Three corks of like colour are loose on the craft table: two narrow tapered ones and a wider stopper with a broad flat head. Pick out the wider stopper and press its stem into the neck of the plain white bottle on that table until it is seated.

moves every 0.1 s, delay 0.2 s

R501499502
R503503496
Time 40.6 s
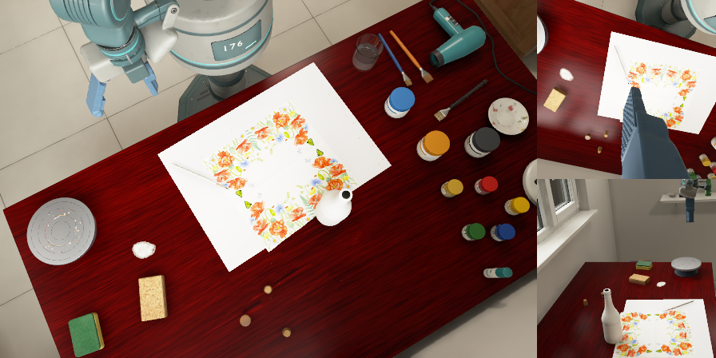C575 R444677339500600501587499548090e460564420

R507510488499500500495
R511518477498499500500
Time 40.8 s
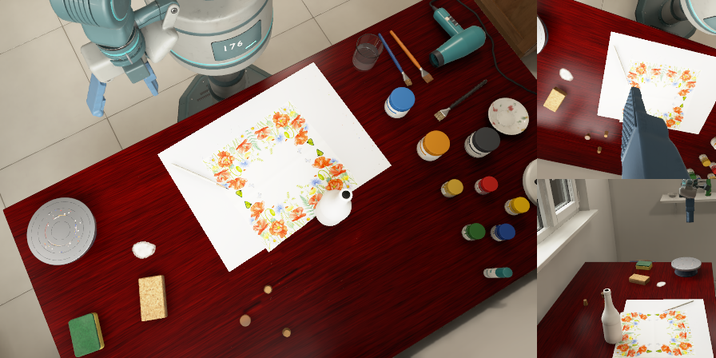C575 R444677339500600501587499548090e460564419

R515525470497500500494
R517529464495501501500
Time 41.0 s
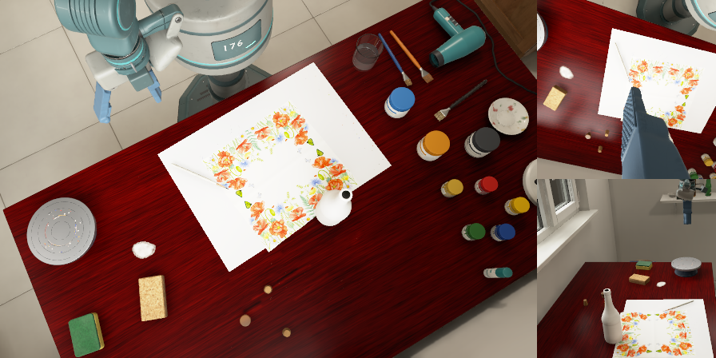C575 R446681334500600500587500549085e460565414

R518531461493502501495
R520532460491503500500
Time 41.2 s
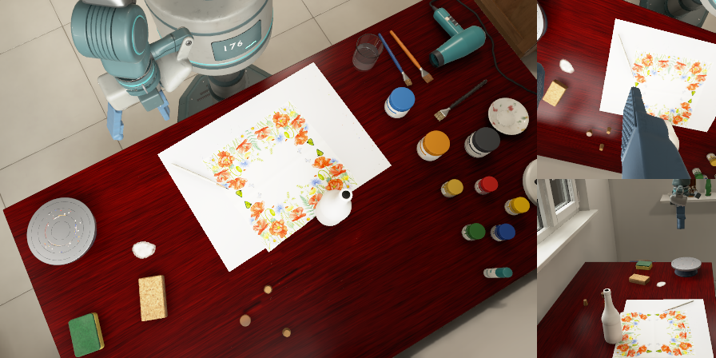C575 R450688326499600497588502548079e460568405

R520533459490504499495
R519533458489505499500
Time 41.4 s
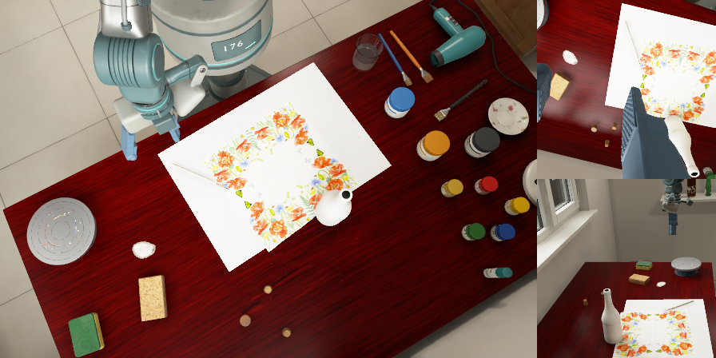C575 R454695317499600492589505546074e461571397

R519533458488505498494
R519532458487506498500
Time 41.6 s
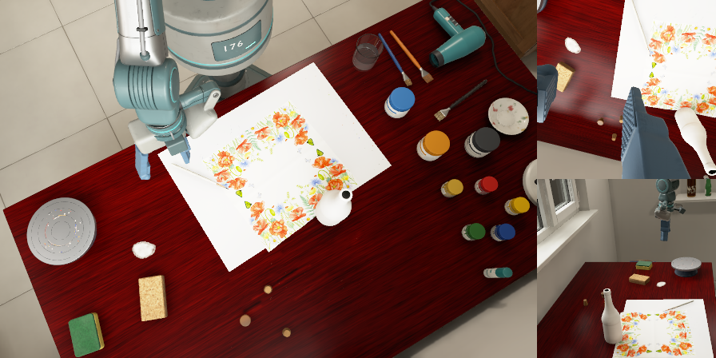C575 R458702308499599486590507543069e462574389

R519532458486507497495
R519533458486507496500
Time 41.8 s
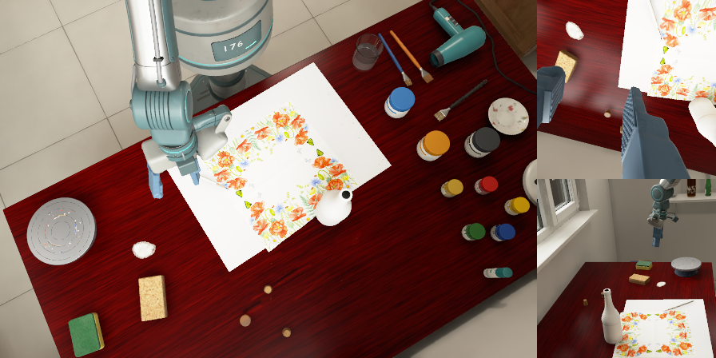C575 R462710299499597478592509538063e463579381

R519533458486507496495
R519532458486507495500
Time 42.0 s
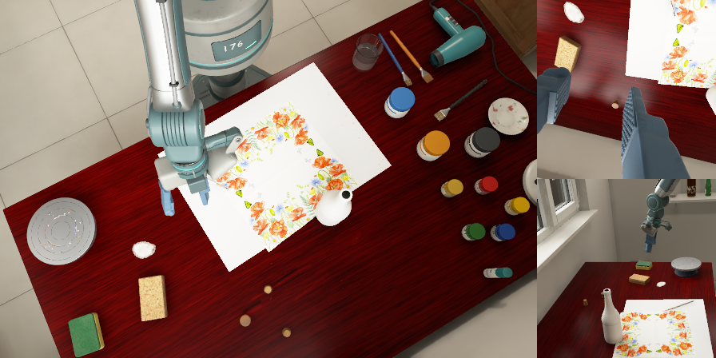C575 R466717290500595469594510533058e464584374

R519532458485507494494
R518533459485507494500
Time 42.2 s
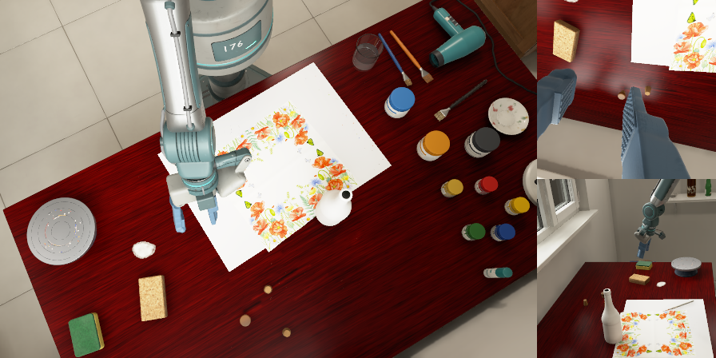C575 R470725281501592460596510527053e466590367

R518534459486507494500
R519534459486506493500
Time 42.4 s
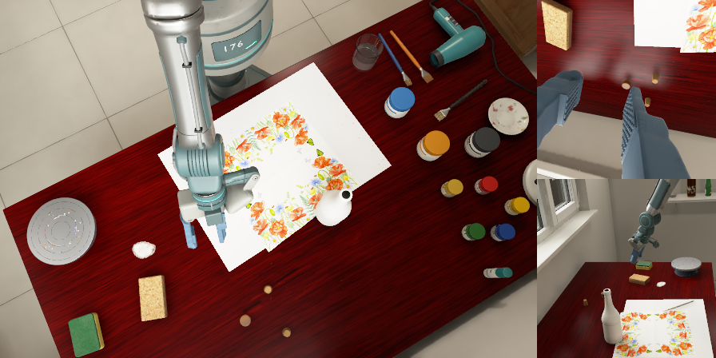C575 R473732272503587451597508521047e468598360

R518534459485506493500
R516534460485505493500
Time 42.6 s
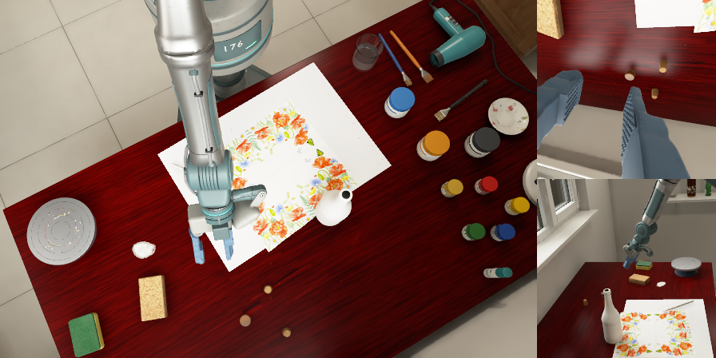C575 R477740263504582443599506515047e470606353

R516534460486505493497
R515535461486504493500
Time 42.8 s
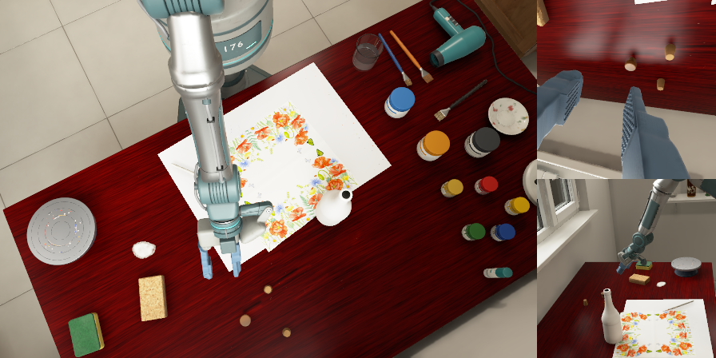C575 R481748254506576435599502511047e472617347

R514537462486503493500
R511535467488502494500
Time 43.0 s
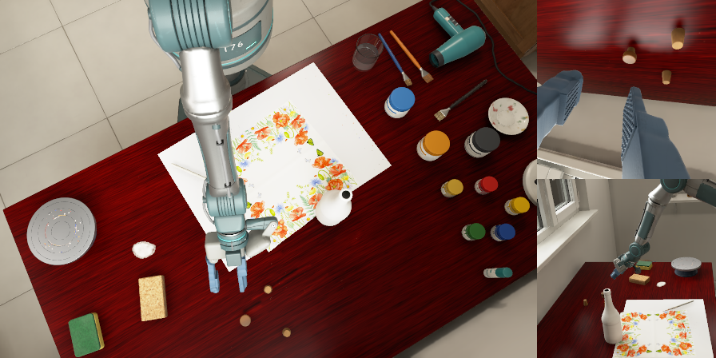C575 R484756245507570429600498508044e474628341

R508530473492501497500
R504522481495500499500
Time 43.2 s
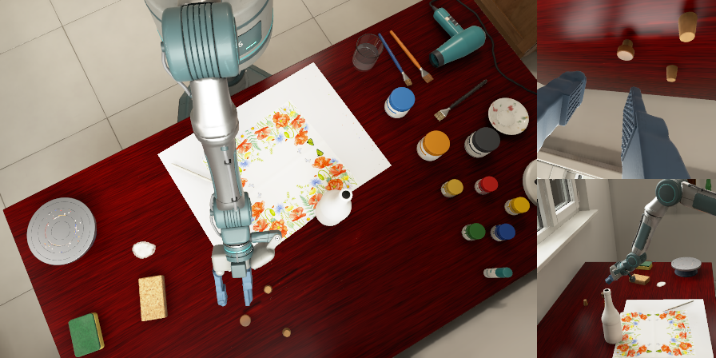C575 R487764238509563423600494507044e475641338

R502515488496500499500
R501508494
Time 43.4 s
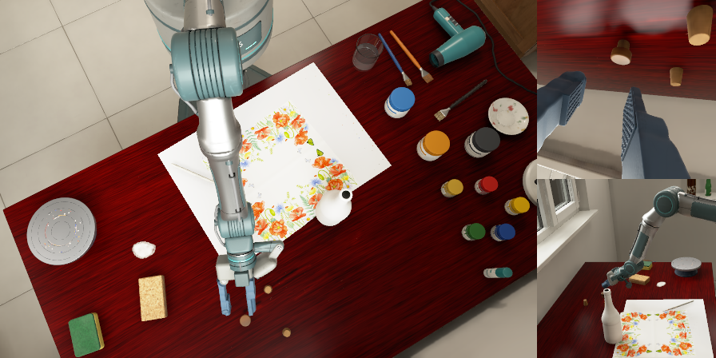C575 R488770233509561421600494507044e475649336

hold
R500498500
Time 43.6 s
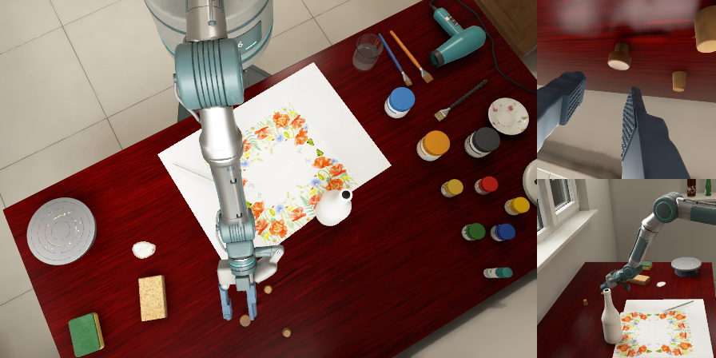C575 R488772232510559420600493507044e475653335

hold
hold
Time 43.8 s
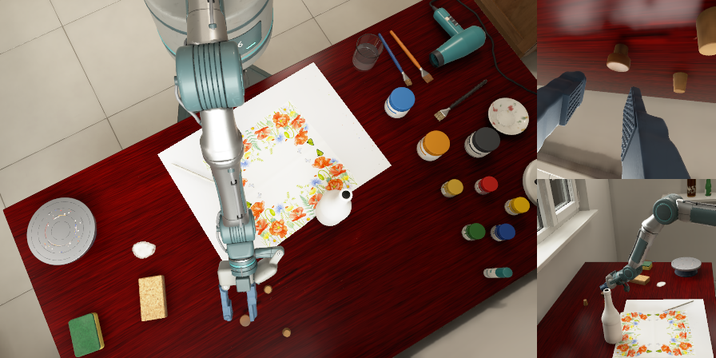C575 R488772231510559420600493507044e475653335

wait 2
R500497502
hold
R501497502
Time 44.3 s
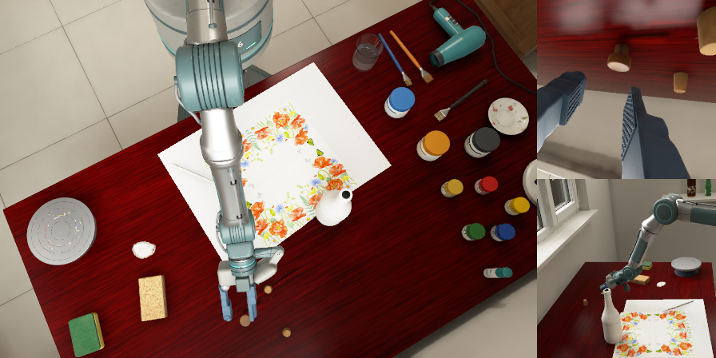C575 R488772231510559420600493507044e475653335

hold
hold
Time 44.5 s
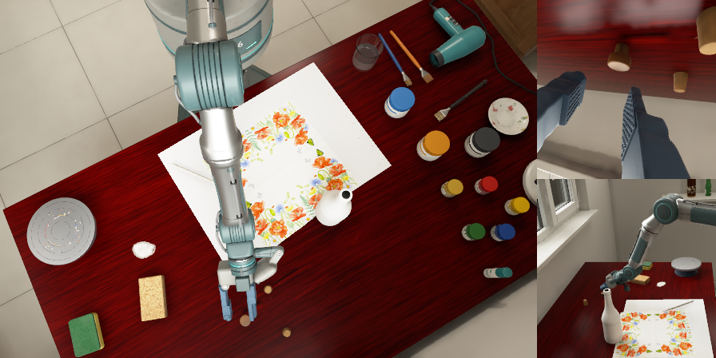C575 R488772232510559420600493507044e475653335

R501502496
R503507491
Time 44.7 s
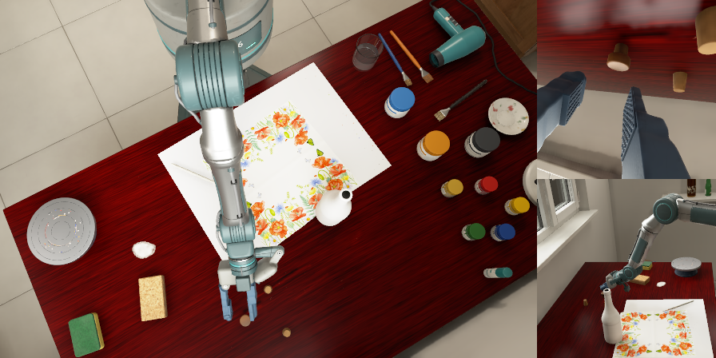C575 R488772232510559420600493507044e475653335

R503513490
R502514491499500501500
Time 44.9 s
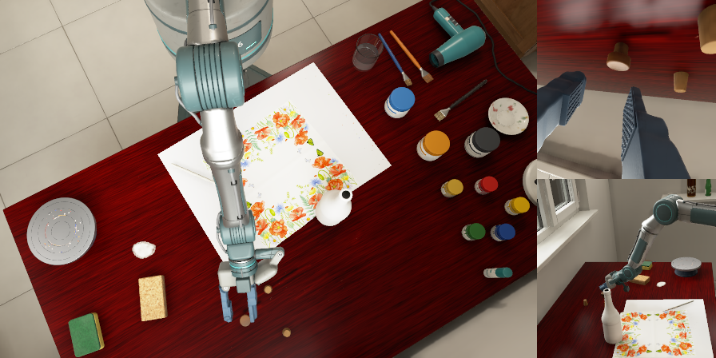C575 R488774229510559420600493507044e476656335

R500513494
R499510497
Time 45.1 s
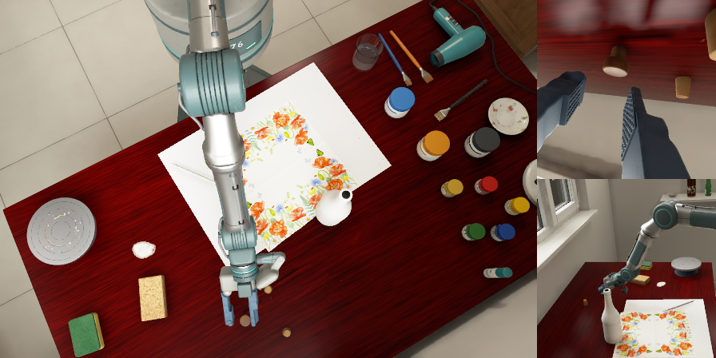C575 R489777227509559420600494507044e476661335

R498506499
R499504501
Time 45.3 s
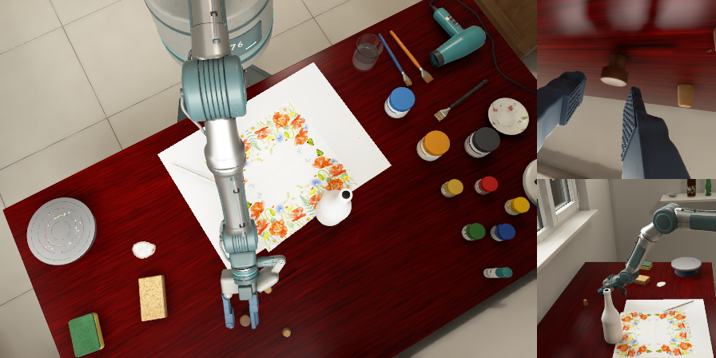C575 R489780226509558419600494507044e476664335

hold
R500499501
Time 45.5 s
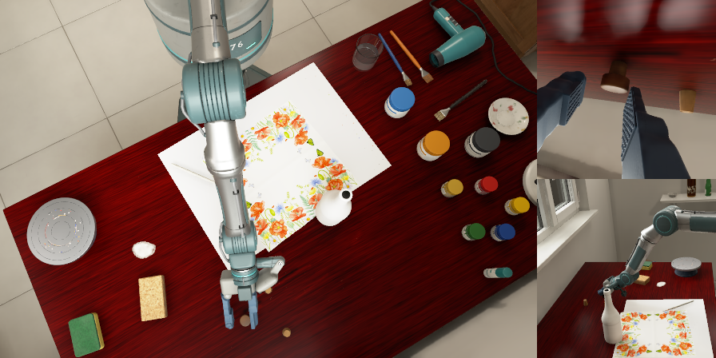C575 R488781226509558419600494507044e475666335

R500498501500500500460
R500498501500500500460
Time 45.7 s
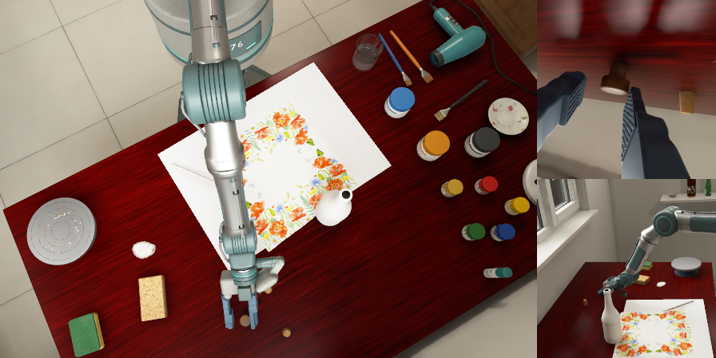C575 R488781226509558419600494507044e475666335

R500498502500500500460
R500498502500500500470
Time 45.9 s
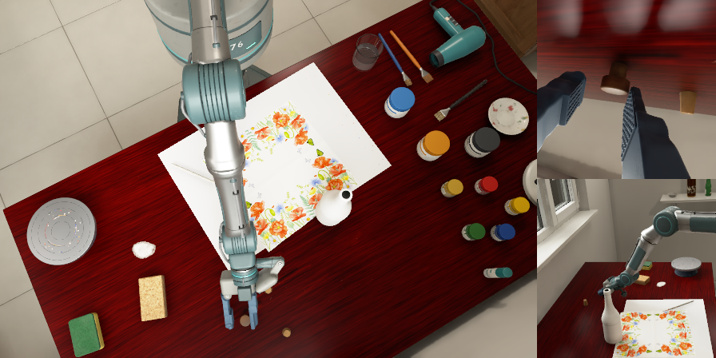C575 R488781226509559419600494507030e475666335

hold
R500498501
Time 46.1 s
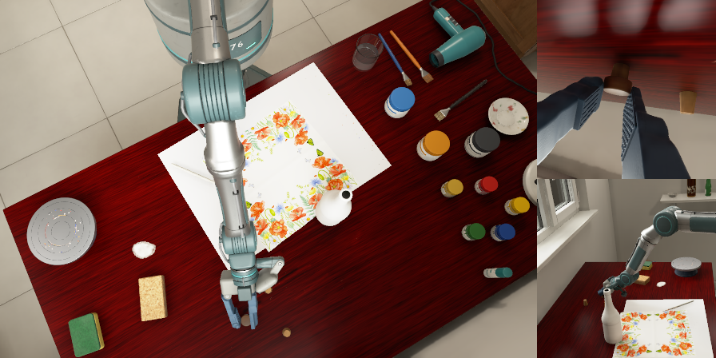C575 R488781226509559420600494507026e475666335

hold
hold
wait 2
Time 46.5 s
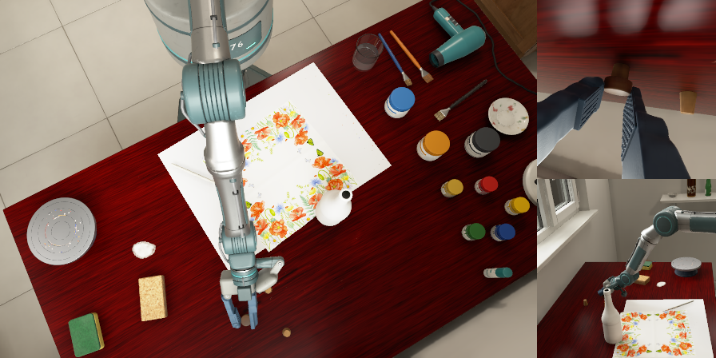C575 R488781226509559419600494507026e475666335

R501490502
R501481503
R503469505
R506463509501499500500
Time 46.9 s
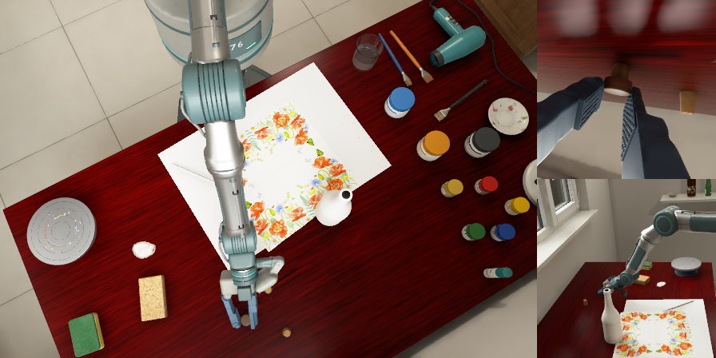C575 R488779226509558419600494507026e475662335

R511456513501498500500
R514453518501498500500
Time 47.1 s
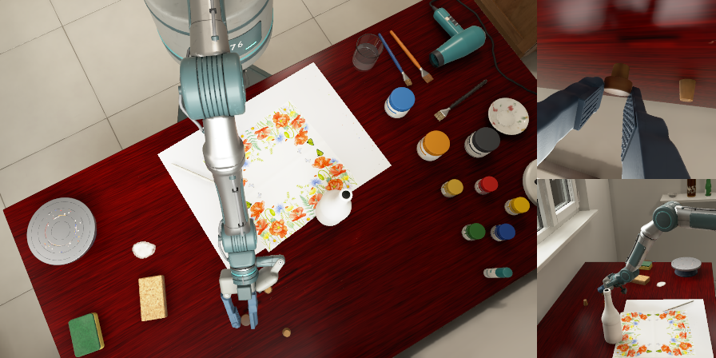C575 R489773227509558419600494507026e476654335

R517452522500497500500
R519454525500497500500
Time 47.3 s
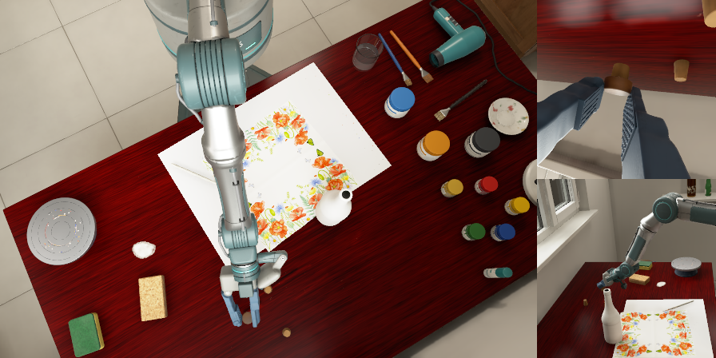C575 R491763230511559420599494508026e477643337

R522457528500496500500
R524459530500496500500
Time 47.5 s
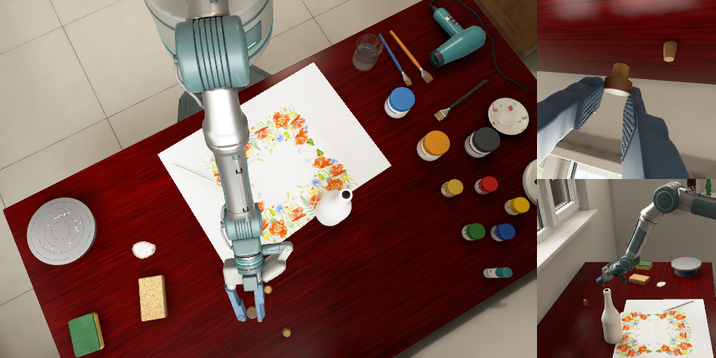C575 R495754235512559420599494510026e479633340

R525461532499496500500
R527463533499495500500
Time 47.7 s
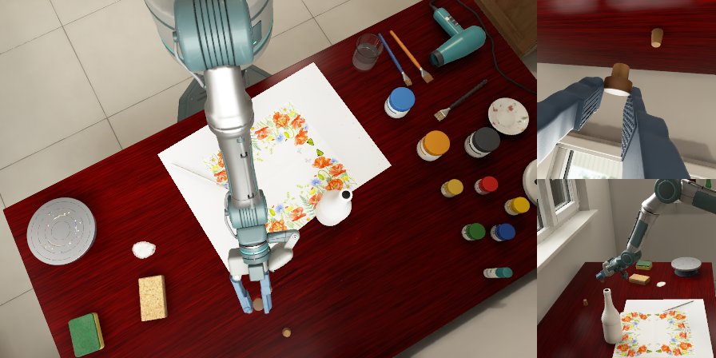C575 R500745240514559420599494513026e481624344

R528465534499494500500
R529467536499494499500
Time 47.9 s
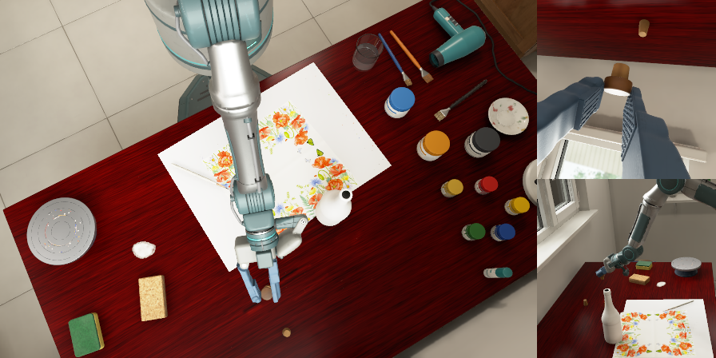C575 R505737247516558420599494516026e484615349

R529470538499494499500
R530473539499493500500
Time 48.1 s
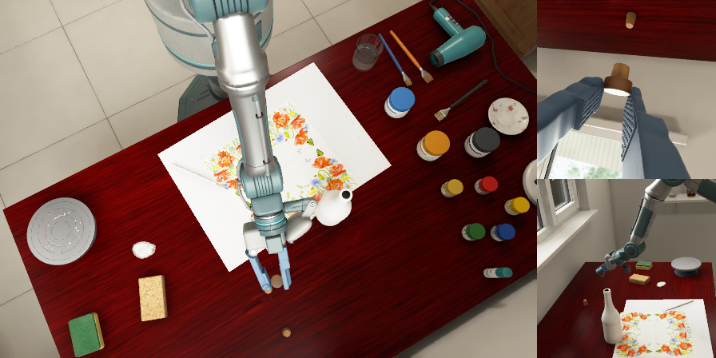C575 R510730254520558421598494520026e486608354

R532475539499493500500
R533478540499493500500
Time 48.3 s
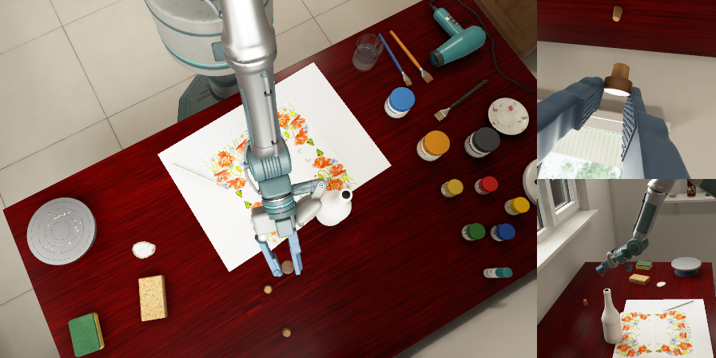C575 R516724262523557421597493524026e488602360

R534482542500492500500
R534485543500492499500
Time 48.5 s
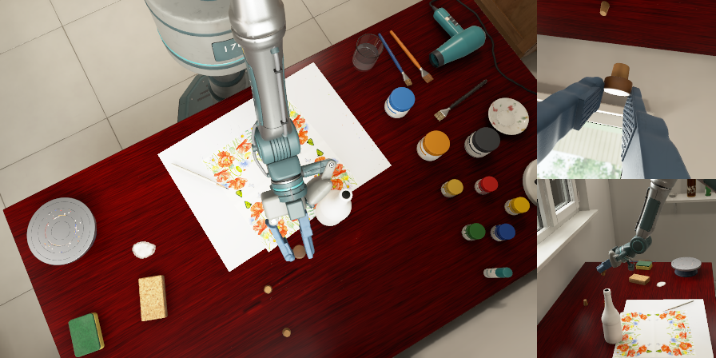C575 R523719270527556422596494529026e491597365

R534489543500491499500
R533493542501491500500
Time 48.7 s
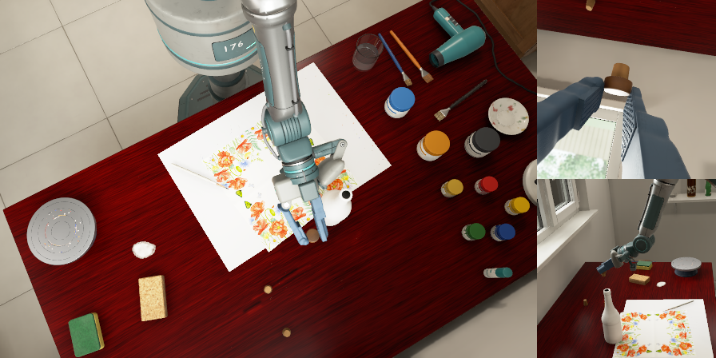C575 R530716279531556423594494534026e493593370

R529498537502492501500
R523501530502493501500
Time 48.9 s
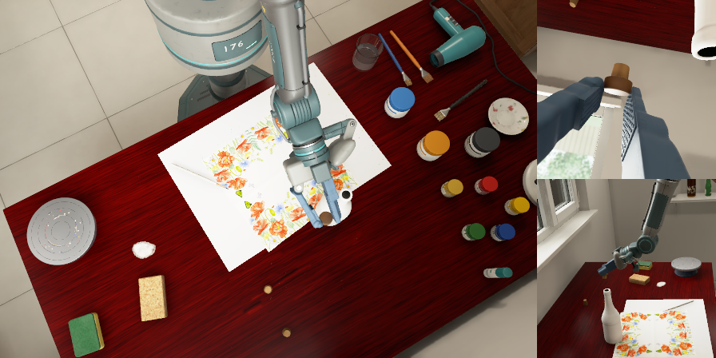C575 R537714288536556426592494540026e496590374

R516502522501495500500
R510502514501497500500
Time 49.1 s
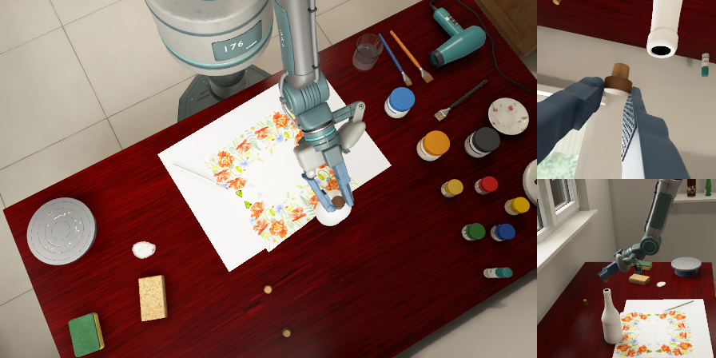C575 R543713295539557428590494544026e498589377

R505500507
R501499503
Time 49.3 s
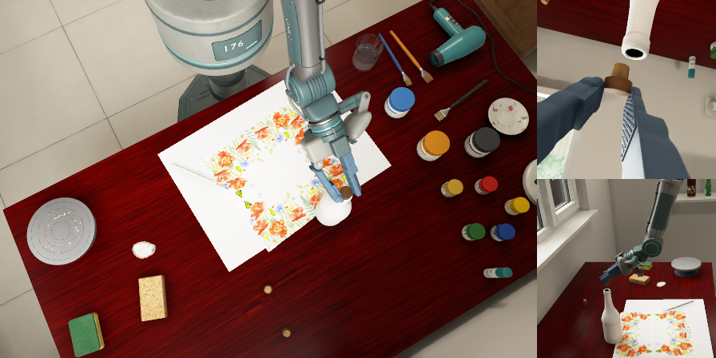C575 R546714299541558430588494547026e499589378

R499499501500499500500
R499499501
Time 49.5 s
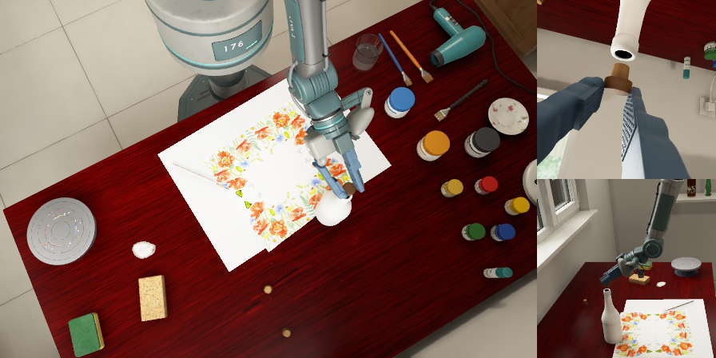C575 R547714300542558430588494547026e499589378

hold
hold
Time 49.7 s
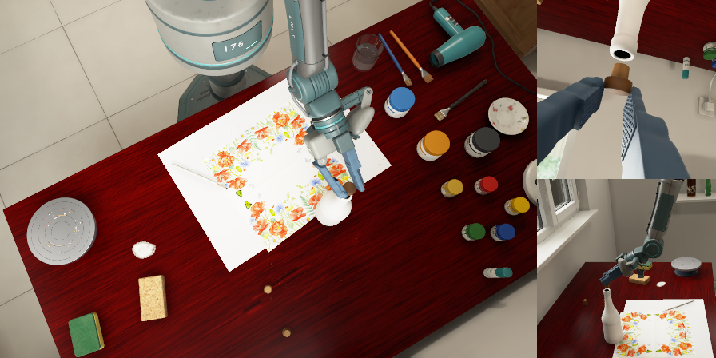C575 R547715300542558431587494548026e499589378

hold
hold
R499499500
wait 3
R499501499500501499500
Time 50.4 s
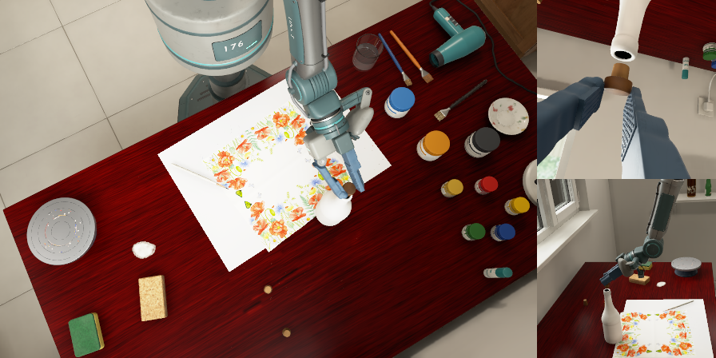C575 R547715300542558431587494548026e499589378

R500503498500501498500
R500504498
R500503499
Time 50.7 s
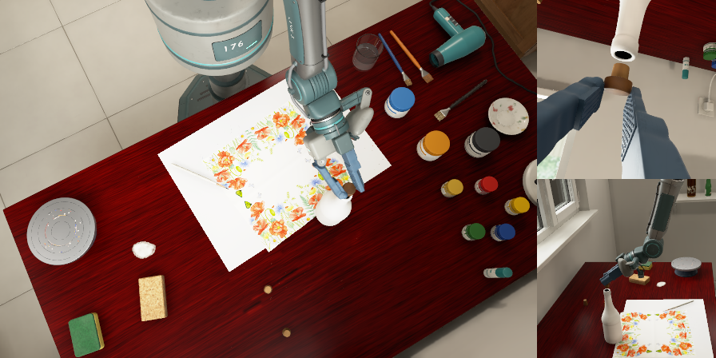C575 R547715299542558430588493547026e500590377

R499503501499501500500
R499503501
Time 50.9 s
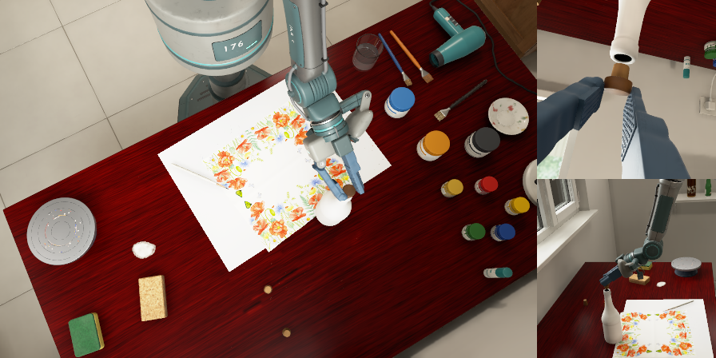C575 R547716299543558430588492547026e500591376

R500504501
R500504501
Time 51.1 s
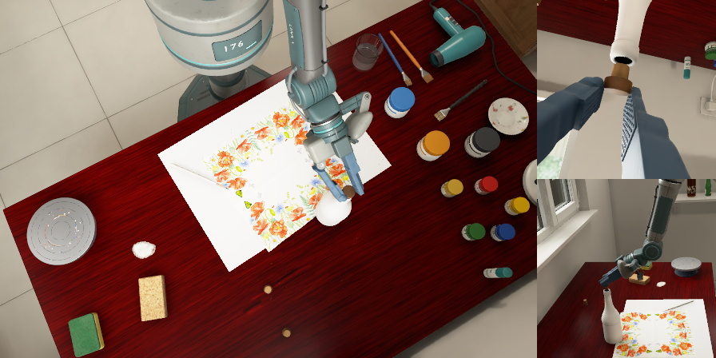C575 R547717299542557430588493547026e501592375

R499506501
R499506501
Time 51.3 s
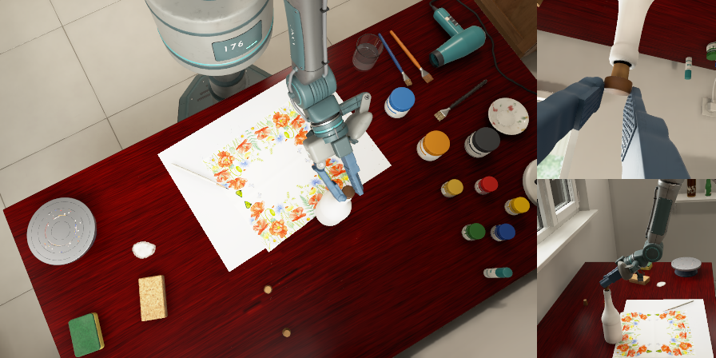C575 R547718299542557430588493546026e501593375

R500507501
R500507501
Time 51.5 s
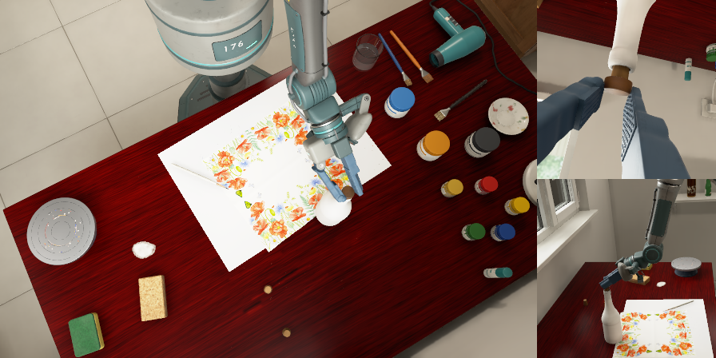C575 R547720299542557430588493546026e502594374

R499506501
R499505501
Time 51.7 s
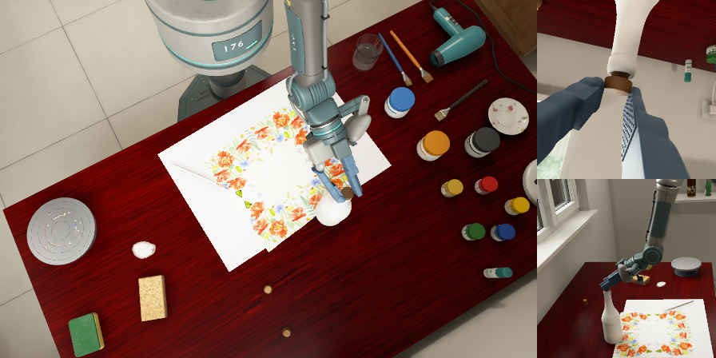C575 R547722299542557430588493546026e503595373

R499507501
R499509501
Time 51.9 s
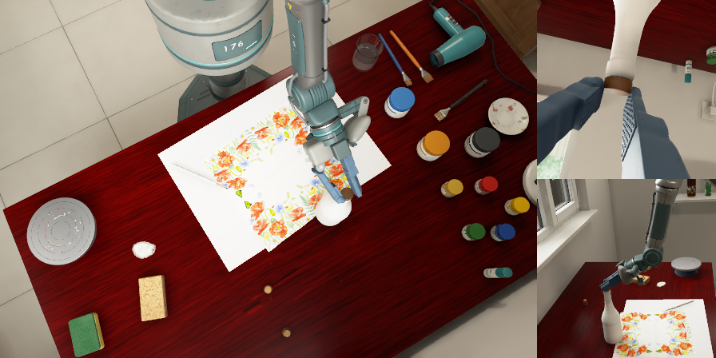C575 R547722299542557429588493547025e503595372

R499510501
R500511501
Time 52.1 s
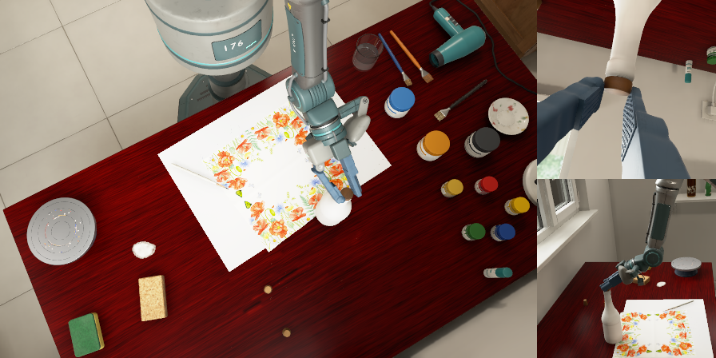C575 R547722299542556429588493547025e503596372

hold
hold
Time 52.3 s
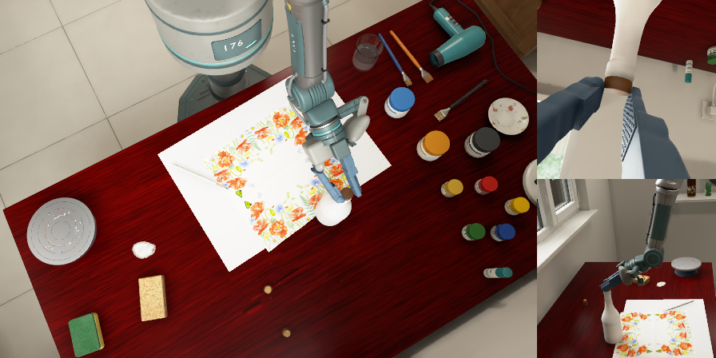C575 R547722299542556429588493547025e503596372

hold
R499507501
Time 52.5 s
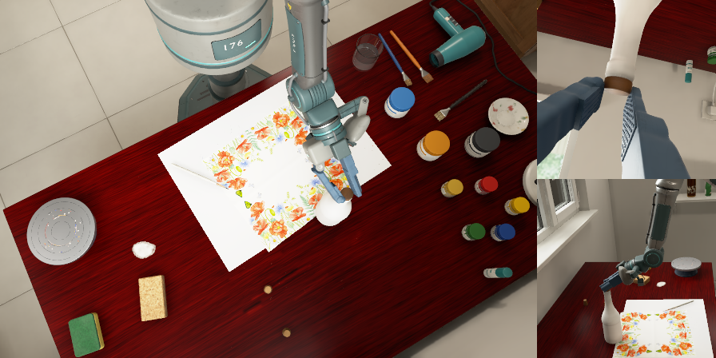C575 R547722299542556429588493547025e503596372

R499503501
R499501500
R499499501501500499520
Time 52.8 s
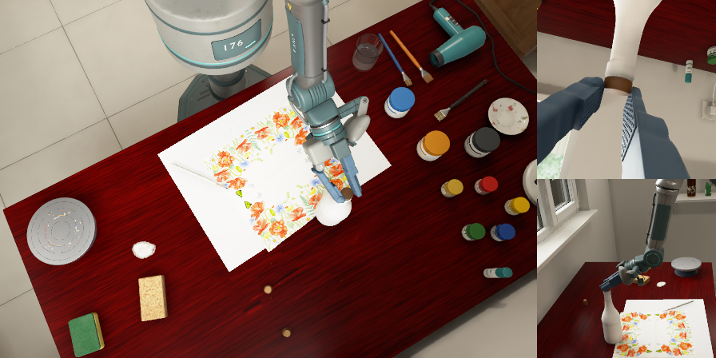C575 R547722299542557429588493547025e503596372

hold
hold
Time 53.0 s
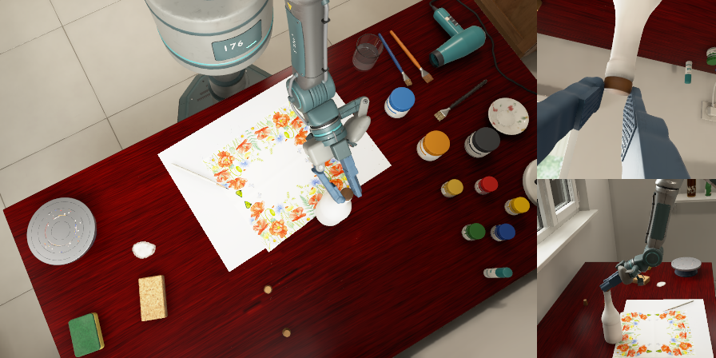C575 R547722298542557430588493546025e503595372

hold
R499497502
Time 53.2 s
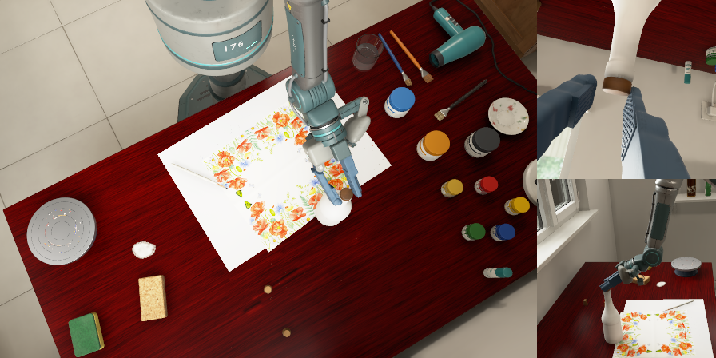C575 R547722299542557430588492546046e502595372

R499495504500499500500
R499491507
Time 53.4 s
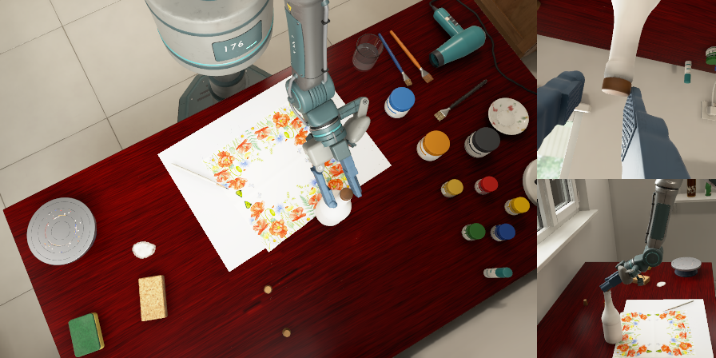C575 R547722299542557430588492546046e502595372

R497485512
R494481517500499501500
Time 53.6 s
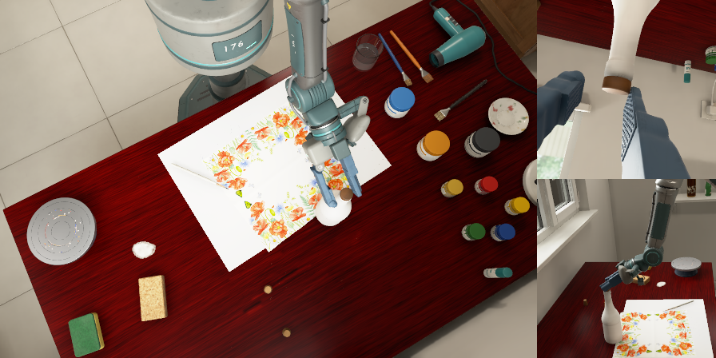C575 R547721300543557430588492547046e502594374

R490476523501499501500
R487473528
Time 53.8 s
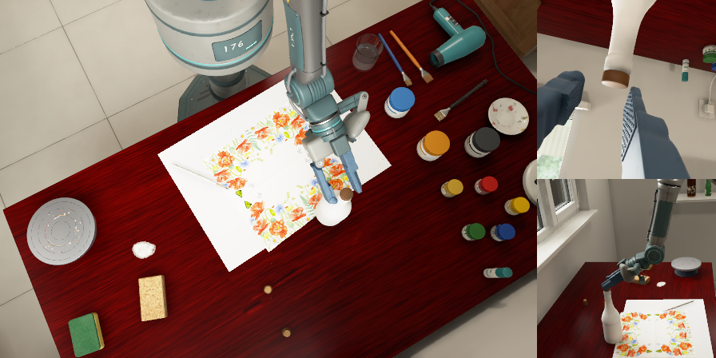C575 R546718302543557430588492547046e500590377

R485473529501500500500
R485476528501499501500
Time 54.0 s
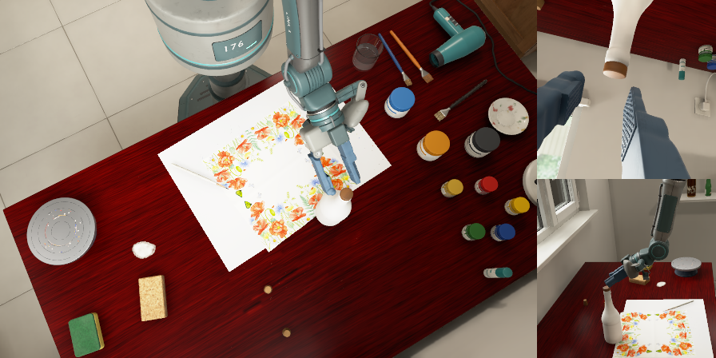C575 R544713307543558431587492548046e497584383

R487480523
R490485517
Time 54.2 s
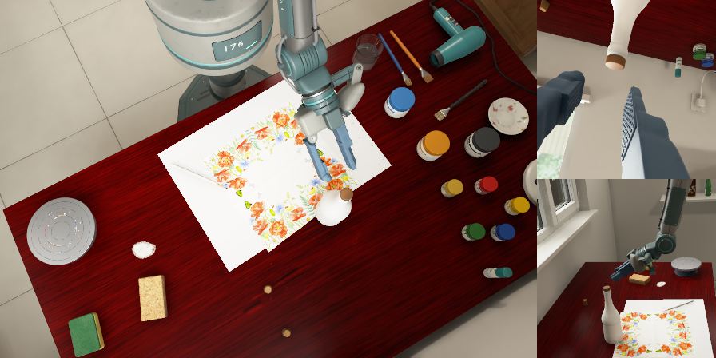C575 R541707313543559431587492548046e493579389

R495492510
hold
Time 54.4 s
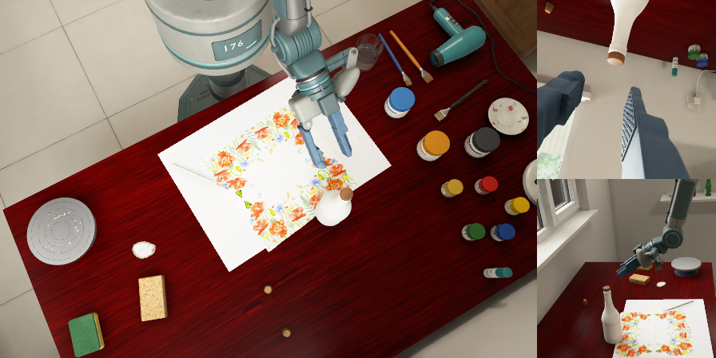C575 R538704318543559432587493549046e491576393

hold
R499499500
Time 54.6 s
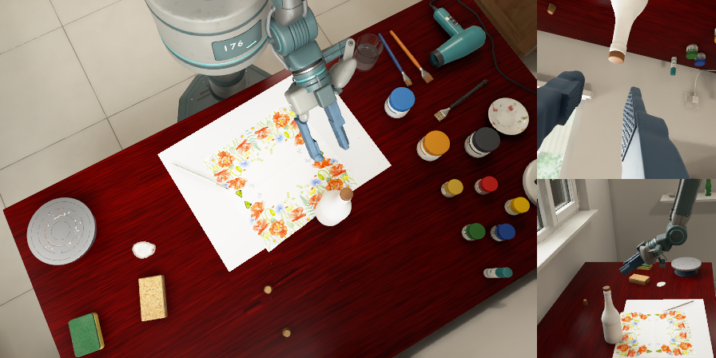C575 R538702319543559432587493549046e490576394

hold
hold
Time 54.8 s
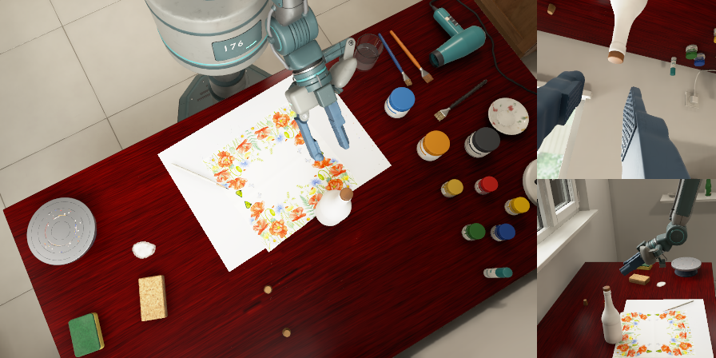C575 R538703319543559432587493549046e490576394

hold
hold
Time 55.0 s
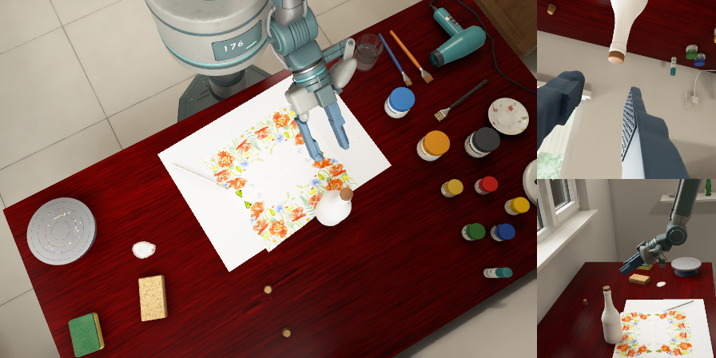C575 R538703319543559432587493549046e490576394

hold
hold
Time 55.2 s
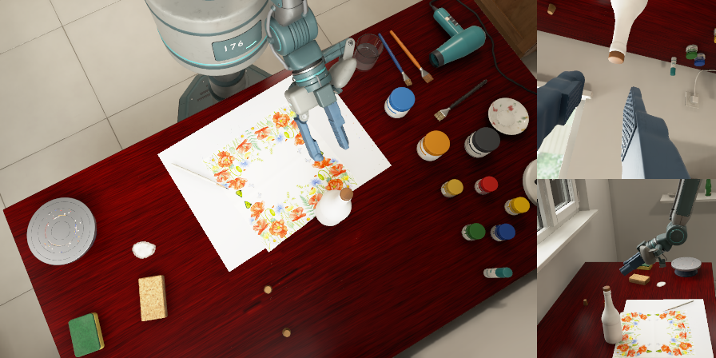C575 R538703319543559432587493549046e490576394

hold
hold
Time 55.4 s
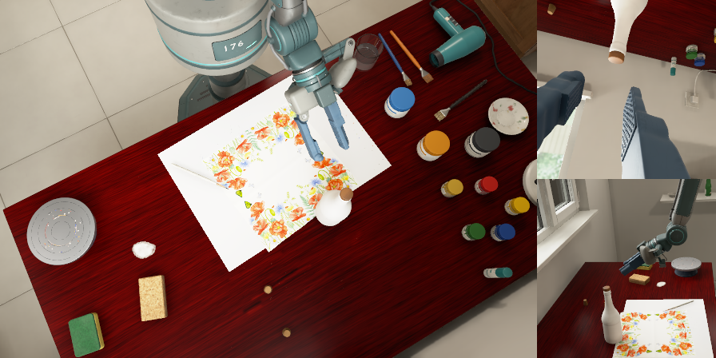C575 R538703319543559432587493549046e490576394

hold
hold
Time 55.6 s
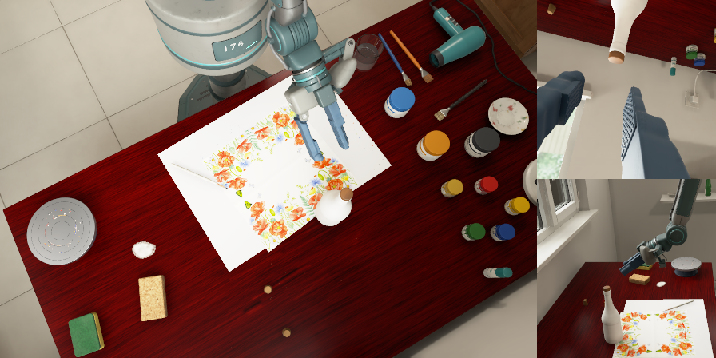C575 R538703319543559432587493549046e490576394

done
